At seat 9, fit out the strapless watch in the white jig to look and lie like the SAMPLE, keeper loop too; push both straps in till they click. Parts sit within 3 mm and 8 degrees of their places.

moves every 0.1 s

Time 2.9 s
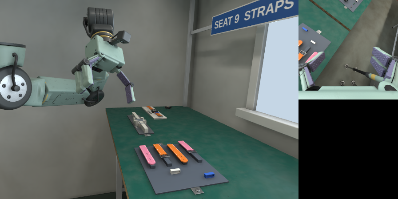C510 R478519351524577441436467431120e435533448

hold
B501502500
B504509500
B508517500
B512525500
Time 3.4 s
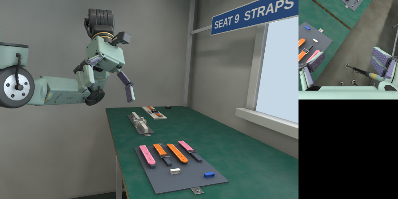C510 R477519357524577441436467431120e435533452

B514531500
B516535500
B516536500
B517537500
B516534499
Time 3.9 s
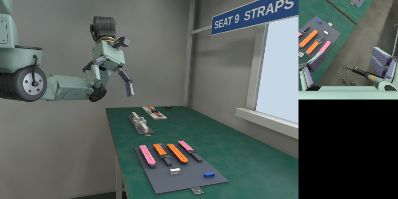C510 R474518378524577441436467431120e432533472

B513529499
B510523500
B506515500
B503506500
hold
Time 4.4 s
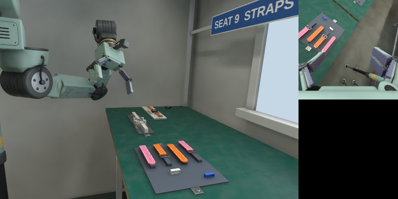C510 R473518387524577441436467431120e431533484

hold
hold
hold
hold
R505502511501497498460
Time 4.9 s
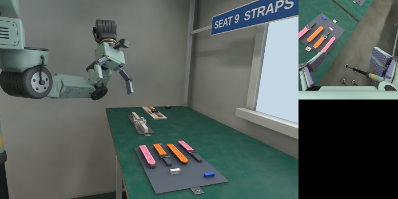C510 R474519387525577441436468430120e431533484

R511505524501493496460
R517507538502490495460e472516505
R521509548503487493460e466518504
R523510554504484492460e466520502
R525511557505483492460e469520500
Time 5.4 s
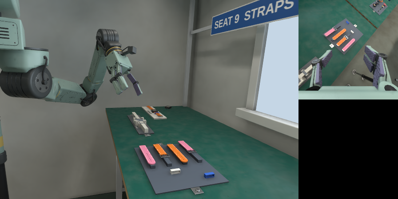C510 R485523411546575453450478416085e416542486

R525510557505484492466e474518497
R525510557505484492500e476517496
R524510557506483493500e479515496
R524511558506482493500e482514495
R523510556505483494500e486511496
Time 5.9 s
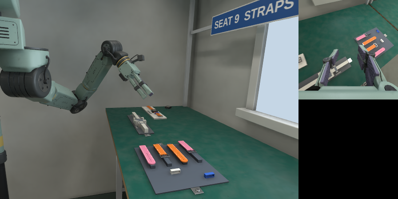C510 R499529442567570477476491403055e404552484

R523510556505483495500e489509497
R522510556505482496500
R521510557505482496500
R521510558505482497500
R520510558504482499500
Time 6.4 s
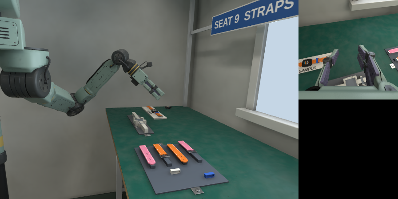C510 R511535473574567505508499400055e401555482

R519510558504482500500
R518510559503482500500
R517511558502482501500
R517511558501482502500
R516510558501482503500
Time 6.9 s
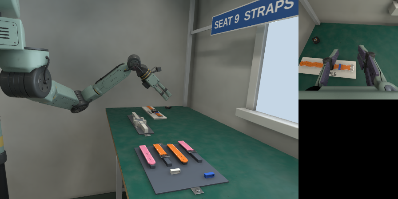C510 R521541505566569530540502408055e406551484

R515510558500482503500
R514510559498482504500
R513510558497482504500
R512510558496482504500
R512510558495482504500
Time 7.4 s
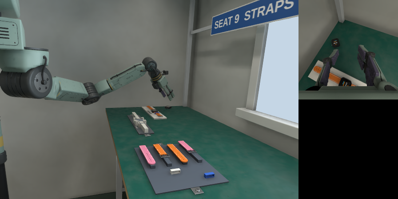C510 R529547537547577544567502426055e421540485

R511510553496484503500
R511510549496485502500
R509514541497487502500
R507518530498490501500
R505519518499493500500
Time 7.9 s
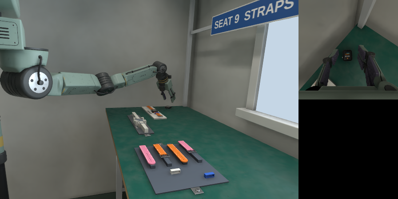C510 R534556559532582547583500444055e441527480

R503517507
R502512501
R501505500
hold
hold
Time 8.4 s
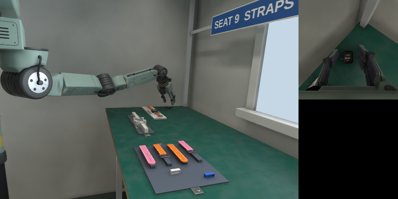C510 R534560560532582548583500445055e443528479

R500505500
R499511500500499500500
R499513500500498500500
R499512500
R500508500500499500500
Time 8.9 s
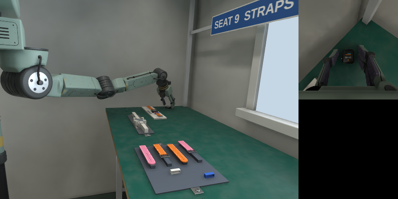C510 R534565560531582549584500447055e442531479

R500504500
hold
hold
R500500500500500500470
hold
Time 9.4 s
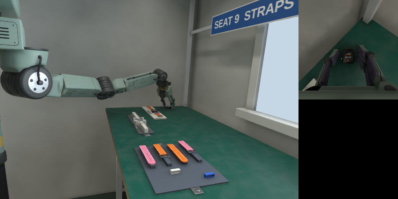C510 R534566560530582549585500447052e442531479

hold
hold
hold
hold
hold
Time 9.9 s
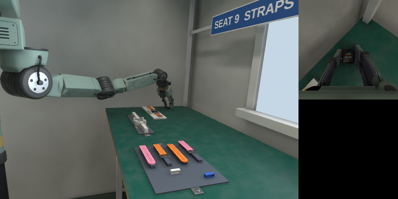C510 R534566560531582549585500447036e442531479

hold
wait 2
R500489501
R499475499
R496461490500498498500
R492457480501495496500e479496511
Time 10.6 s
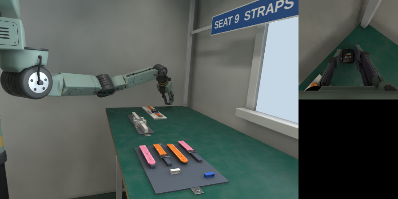C510 R533556558531581549585499448036e441528480

R487468470502493494500
R483485461502491492500
R480495454503490491500
R478498448503488491500
R477499446503487492500
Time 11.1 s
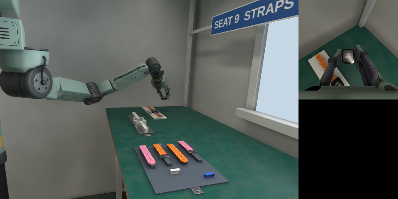C510 R523546537534573559592488463036e423542484

R476500444503487494500
R475502443501486497500
R475502445499485500500
R478502448498486501500e508499498
R483502457497488502500e498465512
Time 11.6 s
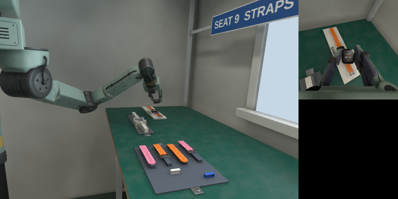C510 R509546507523569568597482485036e419550482

R485502464496489503500e490437521
R484503466494490503500e492429517
R481505458491488504500e500423509
R476505448489485506500e508422501
R474506446487484507500e513441495
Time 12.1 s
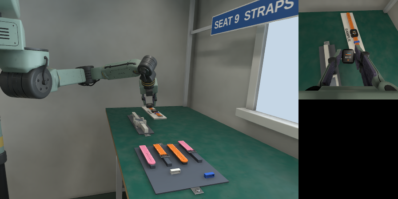C510 R499548485504577564599488509036e418513489

R476508448487484507500e516457492
R481512457489487506500e513468492
R487515469491491504500e508476493
R493517482494495502500e504482495
R498516494e502486496
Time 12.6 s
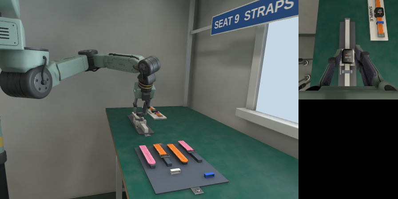C510 R489555466485585550596500529036e423496485

R499511499e501491497
hold
hold
hold
R500502500500499500500e502496498
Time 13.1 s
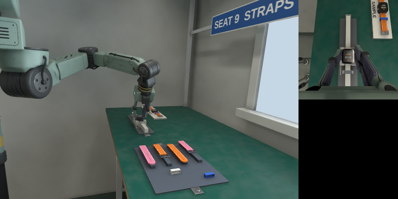C510 R489558465485586549596500529036e423494484

R500504500e502492497
R500504499500499500500e502491497
R499503500e502491496
R499503502
R499501503501500500500
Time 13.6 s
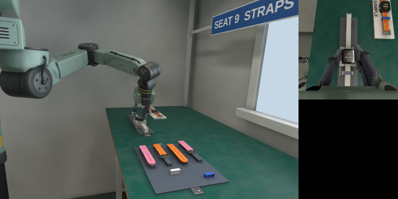C510 R489559466484586549595500530036e424490483

R500500501503500501500
R500501500505500502500
R500501500505500502500
R500501499504500501500
hold
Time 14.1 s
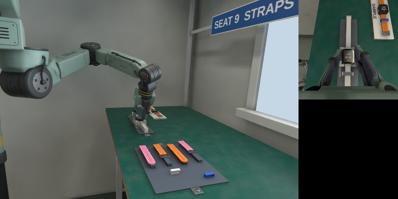C510 R489560465483582554595500530036e427489482

hold
hold
R500500500500500500510
R500500500500500500508
hold
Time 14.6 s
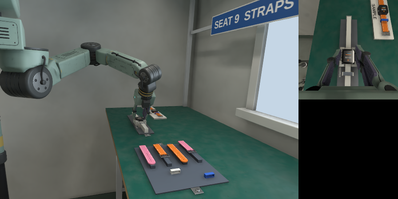C510 R489560465483582555595500530043e427489482

hold
R500496500
R500487500
R506479496501502499481
R515474487503506498500
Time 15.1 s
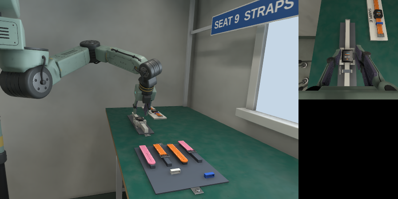C510 R491553464485581556596499528038e427487481

R526477477505512496500e519484487
R536484468506517494500e528488484
R542492463507519493500e533494483
R545497460507521492500e535497481
R544498461506521491500e530498482
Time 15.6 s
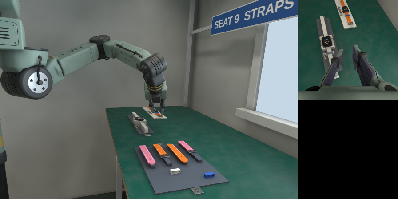C510 R511547445515574565599485494025e442482472

R543498461505521491500e527499483
R543498458504522492500e526500483
R540499456503522493500e523501484
R536500453501523495500e522515490
R532501452499523497500e520523494
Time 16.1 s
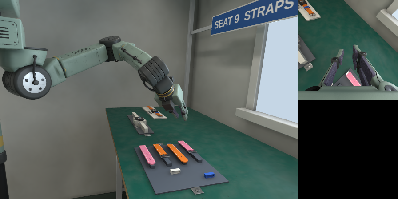C510 R532546420549568555586475455025e456484463

R529502449497523500500e518517492
R523502447496523503500e516508488
R518503443496524506500e516506486
R512505443496523510500e517507485
R508506442497522513500e520507480
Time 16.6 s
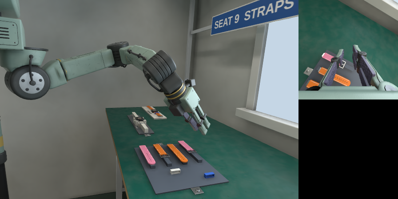C510 R542548390558577528563480425025e466490455

R504505442499522516500e522506475
R501507443501522516500e523506471
R500508448503521515500e523506468
R500512457503518513500e520507470
R500517469503513510500
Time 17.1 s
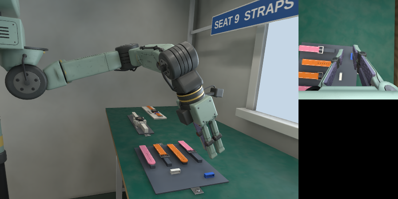C510 R542553363542590513534498406025e478493438

R500519483502508505500
R500517493
R500513498
R500507500
hold
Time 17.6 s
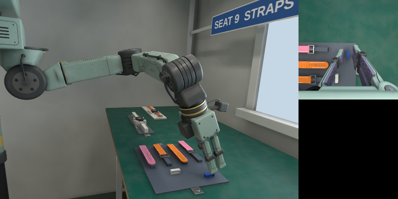C510 R542560360540591513530500405025e481497435

hold
hold
R500505500
R499510500500501500500
R499512500
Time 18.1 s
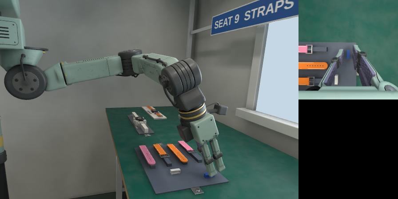C510 R541562360541591512529500404025e481498435

R500510500
R500507500
R500504500
hold
hold
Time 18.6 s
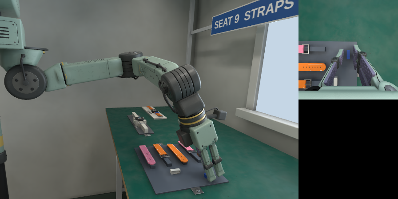C510 R541565360541591512529500404025e481500435

R500500500500500500475
hold
hold
hold
hold
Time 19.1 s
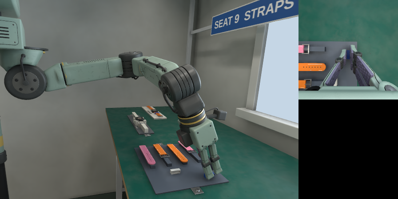C510 R541565360541591512529500404009e481500435

hold
hold
hold
R500489500e498492500
R500477502e496485501
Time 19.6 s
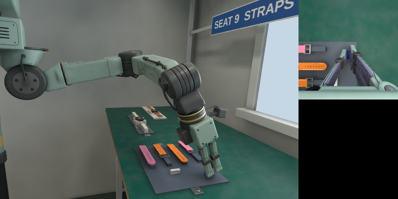C510 R541562360541590512529500404008e481499435

R500465510500500498500e491482509
R499461521500500494500e484480520
R499469537501500489500e475482534
R498482550502500486500e467488545
R496493557502500485500e462495548
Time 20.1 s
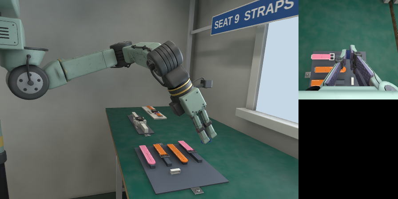C510 R541547378556582513528496404008e470490449

R494497557502500486500e459499547
R489498557502500488500e455501544
R484500556501500491500e451502541
R479501554501499495500
R475501552501499498500
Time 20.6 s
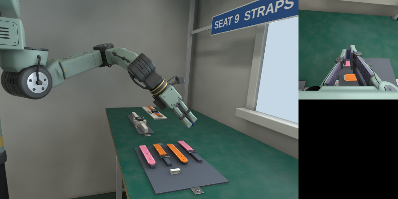C510 R533546408569571514527493404008e446490473

R470502549
R466504545500499503500
R462505543499499507500
R459505541499499509500e442495511
R458505538499499510500e443493506
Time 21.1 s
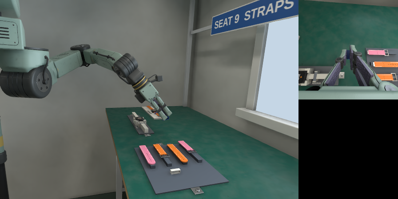C510 R514548433562577515529495404008e414491486

R458505538500499510500
R459507537500499511500
R461509535499499510500
R469512527499500508500
R479516519500500506500e478504498
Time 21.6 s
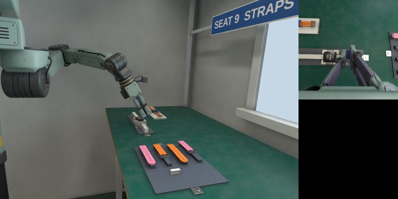C510 R494553451549586515530499405008e387492486

R489518511e491502499
R497515504
R500509500
hold
hold
hold
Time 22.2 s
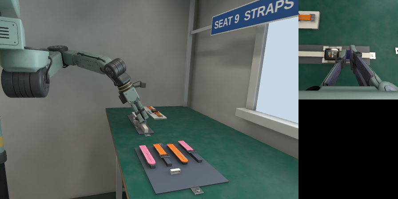C510 R493559452548586515531500405008e385494486

R500502500
R500503501500499500500
R500503500
R499503500
R499502502
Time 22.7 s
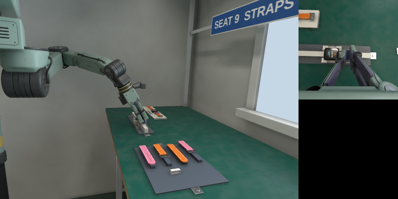C510 R493560452548586516531500405008e385494487

R499502503500500501500
R498502502500500502500
R498502500499500502500
R500501500498500505500
R501501500498500508500
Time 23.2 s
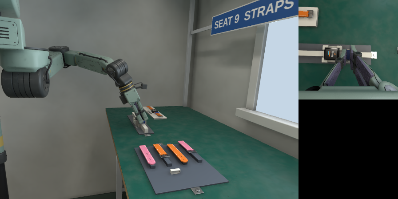C510 R493560453543589513531499405008e386494487

R501501500
R500501500500500502500
hold
hold
R500501500500500500510
R500501500500500500507
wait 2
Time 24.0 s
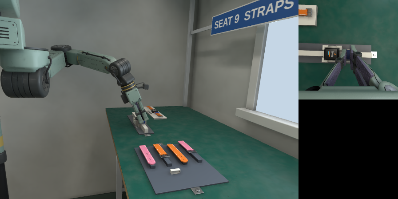C510 R493560453540591513531500405008e389493487

hold
hold
hold
hold
R500498500500500500520
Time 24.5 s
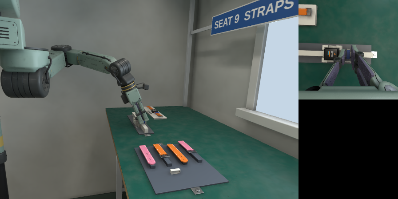C510 R493561453540591513531500405015e389493487

R500490500
R501481499500499499500
R508474492499494496500e504487497
R516472483499487491500e516485497
R524480474500480486500e535499503
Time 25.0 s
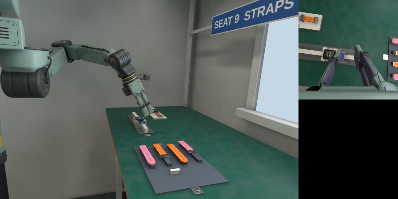C510 R497549448546587519544496410035e392488485

R529490468501475483500e557502502
R532495465504474482500e579502496
R532496462507473482500e597502485
R527497461507472486500
R521499461507473491500e598486450
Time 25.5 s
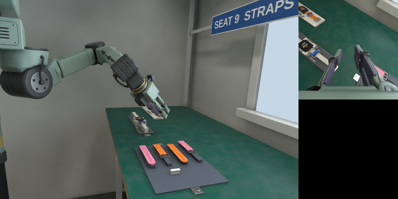C510 R512546428552569550579484441035e434488478

R514500458507471496500e592487436
R508502455505468501500e580489428
R502504453502468505500e563492428
R496505452499468507500e546490430
R493506454497469507500e531491439
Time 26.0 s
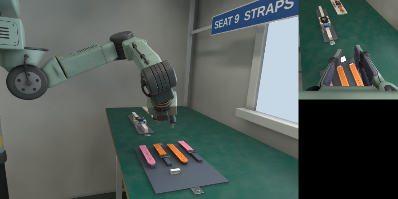C510 R514548403510567574599491494035e472482441

R493508456495470507500e523496448
R494513463495476506500e518504462
R495518473496483504500e514513477
R497520485497490502500e509514489
R499519495498496501500e505511497
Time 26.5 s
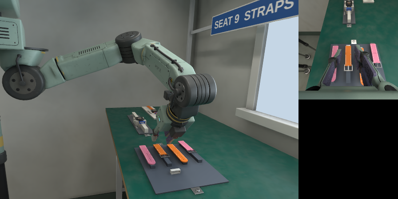C510 R511557388480571568596500529035e481485422

R500512500499499500500
R500505501
hold
hold
R501505500
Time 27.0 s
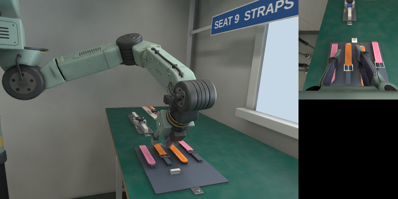C510 R511559388480571567596500529035e482487422

R501510499
R500512499e502502496
R500510499e501498495
R500506499e499494495
R501504500e499494495
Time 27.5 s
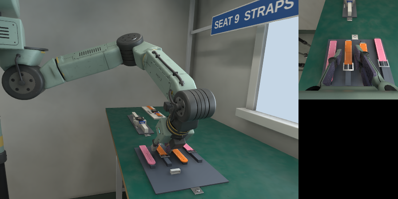C510 R511564388480571567596500529035e482487420

hold
R500500500
hold
R500500500500500500475
R500500500
hold
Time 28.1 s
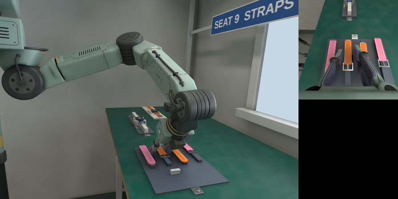C510 R511564388480571567596500529027e482487419

hold
hold
hold
hold
hold
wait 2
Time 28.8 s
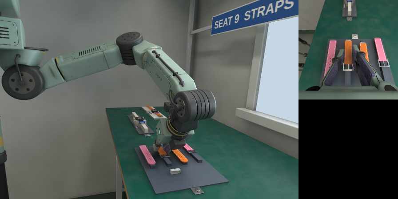C510 R511564388480571567596500529021e482487419

R500490500
R499478501
R497467509e488478509
R494464520e482473517
R490473535e478476528
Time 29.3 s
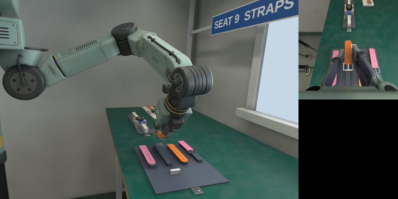C510 R509550394480571567596500529021e477478424

R486488547e476482536
R484499553e474486538
R484503552e474492537
R485506551e475504542
R486509550e476508541
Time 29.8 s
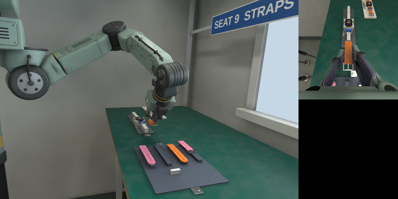C510 R502551422480571567596500529021e464473445

R488514542
R490517530
R494519517
R497518509
R498514507
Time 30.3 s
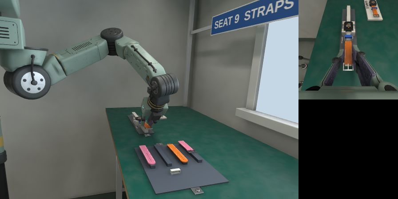C510 R498560435479571568596500529021e458477456

R498509508
R499503505
hold
hold
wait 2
R499501503
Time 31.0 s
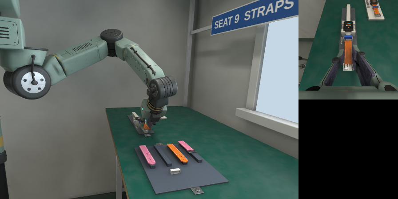C510 R498561436480571567596500529021e458478457

R497501506500501500500e495496502
R497501508e493495503
R497500509
R497500510
R497500510
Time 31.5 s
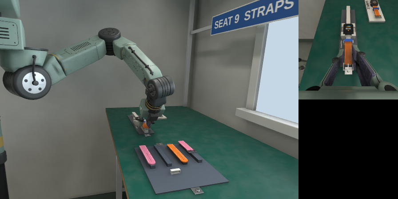C510 R496561441480571568596500528021e455477459

R497500509
R497500508
R497500507
R498500507
R498500507
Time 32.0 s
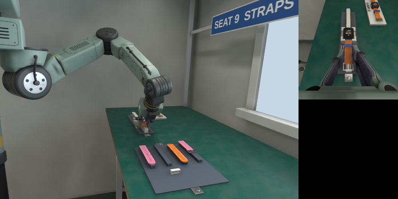C510 R495561445480571568596500528021e452477462

R498500506e495505507
R498500505e495509510
R499500505e496508508
R499500504e498505505
hold
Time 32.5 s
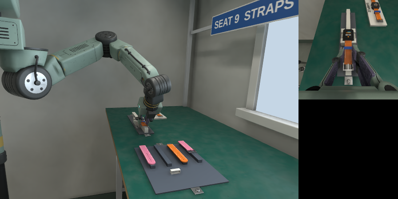C510 R494561447480572567596500528021e450480465

R500501500
R501500496
R501500496
R501500497
hold
hold
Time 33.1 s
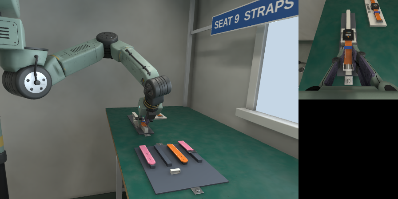C510 R494561446480570568596500528021e451480465

R500500499
R500500501499500500510
R500500501499500500509
hold
hold
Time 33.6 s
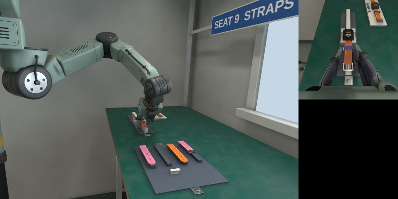C510 R495562446480571567596500528030e450480465

R500498500500500500505
R500491500
R501482499500499499500
R504473496495493498500e491487498
R507470492490486497500e490489500
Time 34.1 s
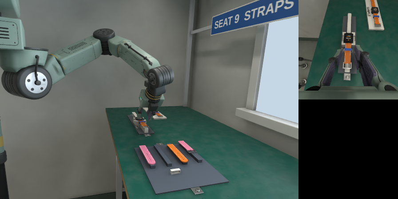C510 R496552445477575562594500535035e448477465

R511478488486480494500e493497503
R514489485483475491500e495506507
R516496484482473489500e494510510
R516499485484474488500e492510511
R516500485485474486500e489509512
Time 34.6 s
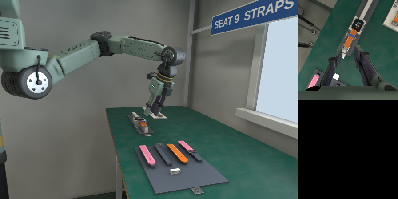C510 R503548437473593524568502573035e444479469

R517499484486473484500e486517517
R517499485488474483500e485523519
R517500485489474482500e481517517
R517500485491474481500e481517516
R518498485493474480500e483520515
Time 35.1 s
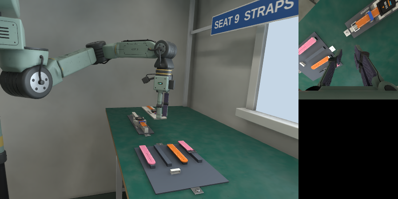C510 R513547428501600496526504596035e436488478

R518499485495474480500e485511510
R517499485497472481500e488498504
R516499484500470485500e499490497
R514499483501469491500e515497493
R511501481500468497500e525497488
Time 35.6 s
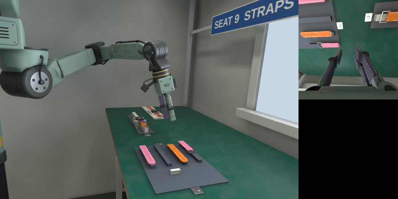C510 R521547419528596502473506596035e435489478

R508502481498468503500e533501484
R505502481495469509500e536510484
R503503481491471513500e531510485
R501503481488472515500
R499502482486474515500
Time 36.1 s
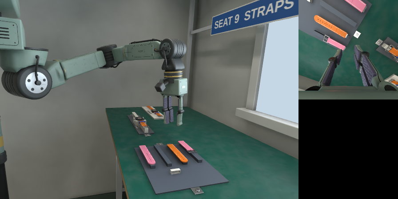C510 R523548409505600499425505566035e451492470

R499503482483474514500
R500503482482474512500
R501502481481474509500e500517505
R501502481481475507500e492517510
R501502482480475505500
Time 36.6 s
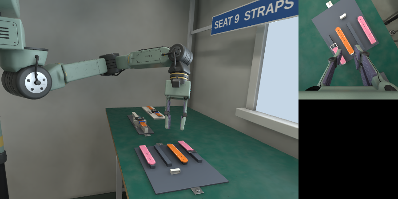C510 R522549399494593464402502520035e453501471

R501503482479475504500
R502504482478475501500
R502506482478475499500
R501511485482479498500e473528516
R501516488486484497500
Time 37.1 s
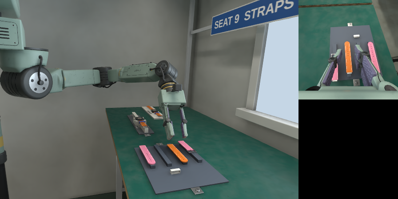C510 R523553389515574435403499477035e441517480

R501517494493491497500
R500516498
R499510500
R500504500500500500500
hold
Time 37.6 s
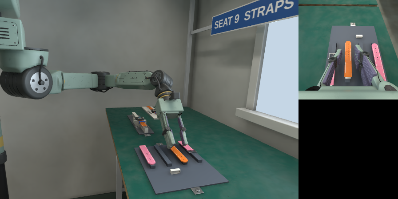C510 R523559388520571432404500471035e438523482

R500500500
hold
R500505500
R500509500499500499500
R500511500
R499511501
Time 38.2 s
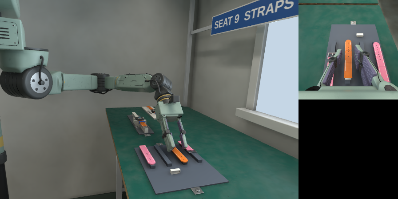C510 R523562388520570432404500472035e437525482

R500508500
R500504500
hold
hold
R500500500500500500475
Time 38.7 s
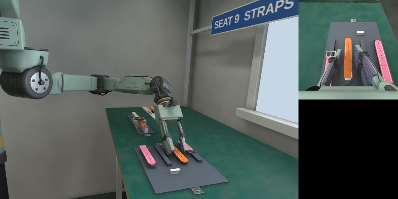C510 R523564388520570432404500471035e437526482

hold
hold
hold
hold
hold
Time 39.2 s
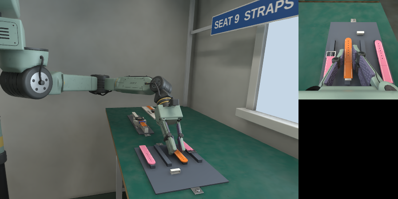C510 R523564388520570432404500471021e437526482

hold
hold
R500488500
R499475502501501500500e501484501
R495464509503508501500e505479499
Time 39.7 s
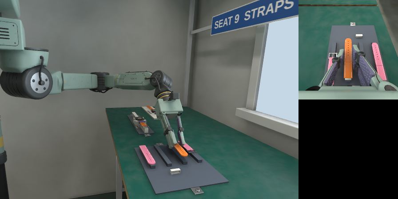C510 R523557389519571432404500473021e437523482

R491461518504517501500e509480497
R487472528507526501500
R484488533508531501500
R483495535509533500500
R482499537510535499500
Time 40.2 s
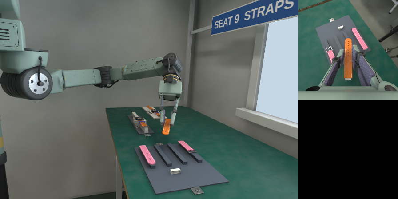C510 R515547406487580442403501524021e443516480

R482500538510535498500e512486493
R483500538509534497500e510484494
R483501538507534496500e504474496
R483501539506535496500e498465497
R483501539504535497500e495460496
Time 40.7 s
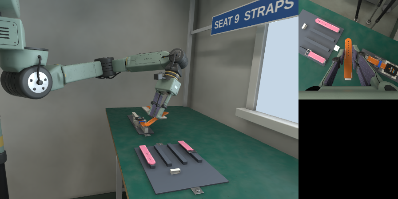C510 R507547427464588469437501577021e445505477

R483501539503535498500e492460495
R483501539502534498500e492465495
R483501539501535499500e490479499
R482501540500535501500e491483499
R483502539500535503500e491485499
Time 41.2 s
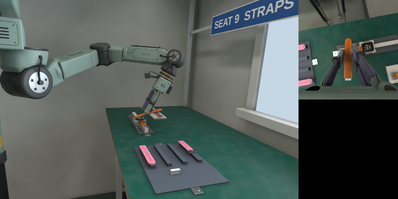C510 R498548448454589498496501600021e440490476

R484502538501534504500e491491501
R484503538502534505500e490496503
R484503538503534506500e489489501
R484503537504534508500e487481498
R484502538505534508500e484483499
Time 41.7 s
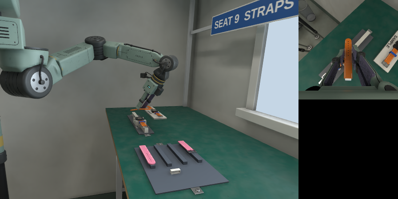C510 R489549469453582532557500582021e434483477

R485503537505533507500e479489503
R485505538506534506500e474493506
R486506536507533505500e470497508
R489510530507529504500
R491515523506524503500
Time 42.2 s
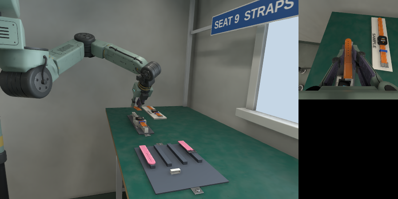C510 R483553488474573564593500538021e420480480

R495519512504515502500
R499521502502506500500
R502516495
R503511492500500500500
R502505494
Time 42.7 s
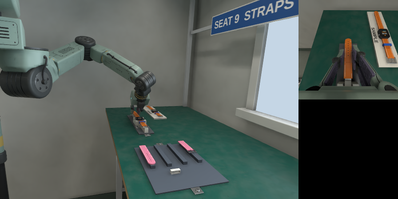C510 R482561488479570568596500529021e419483482

hold
hold
hold
R501500497
R502500494
R502500493
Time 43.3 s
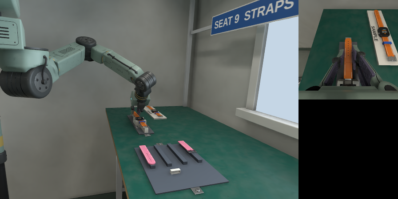C510 R483561486479570568596500529021e421484482

R502500494
R502500494
R502500493
R502500494
R502500495
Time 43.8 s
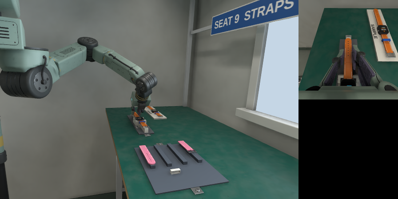C510 R483561483479570568596500529021e423484481

hold
hold
R500500500e497496499
R499500503
R499500504
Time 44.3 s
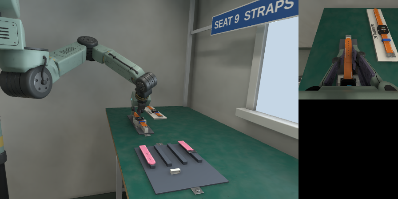C510 R484561483479570568596500529021e422484481

hold
hold
R500500502500500500500
R500500501
R500500500
R500500499501500500510
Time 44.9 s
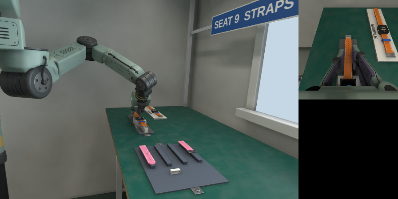C510 R484561484480571568596500529021e422484481

R500500500500500500509
R500500500
R500500500500500500500
R500497500
R500491500
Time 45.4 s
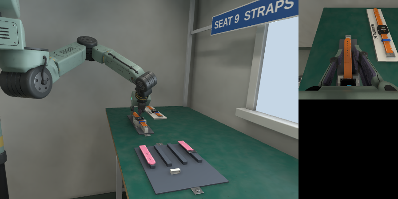C510 R484561484480571568596500528030e422483481

R499482499500500500530
R498472498500501499500
R495467495501501498540
R489465489503502495540e479485497
R485467484504503493536e475492500
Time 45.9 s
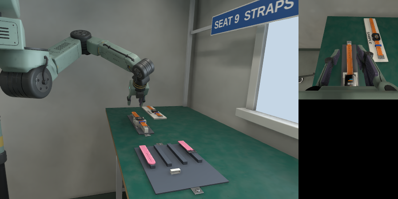C510 R481546481484570569596496526053e415476479

R483470483504503493500e475492499
R483475484504503494500
R487481487503502495500
R492489492502501497500
R496495496
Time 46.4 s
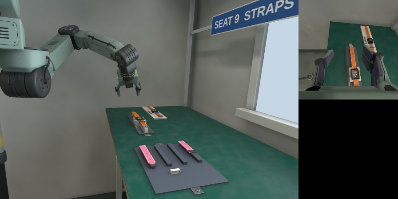C510 R473534474496567574596484521080e404472478

R499499499
hold
hold
hold
hold
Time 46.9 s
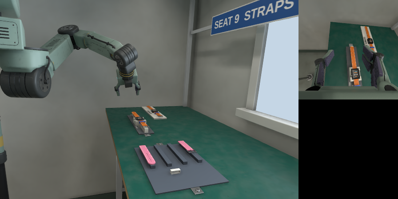C510 R473534473495567574596484521080e404472478

hold
hold
hold
hold
hold
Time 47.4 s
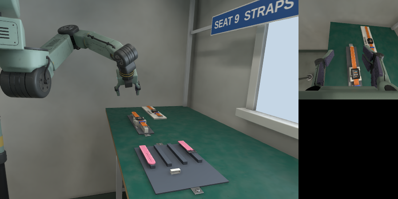C510 R473534473495567574596484521080e404472478

done
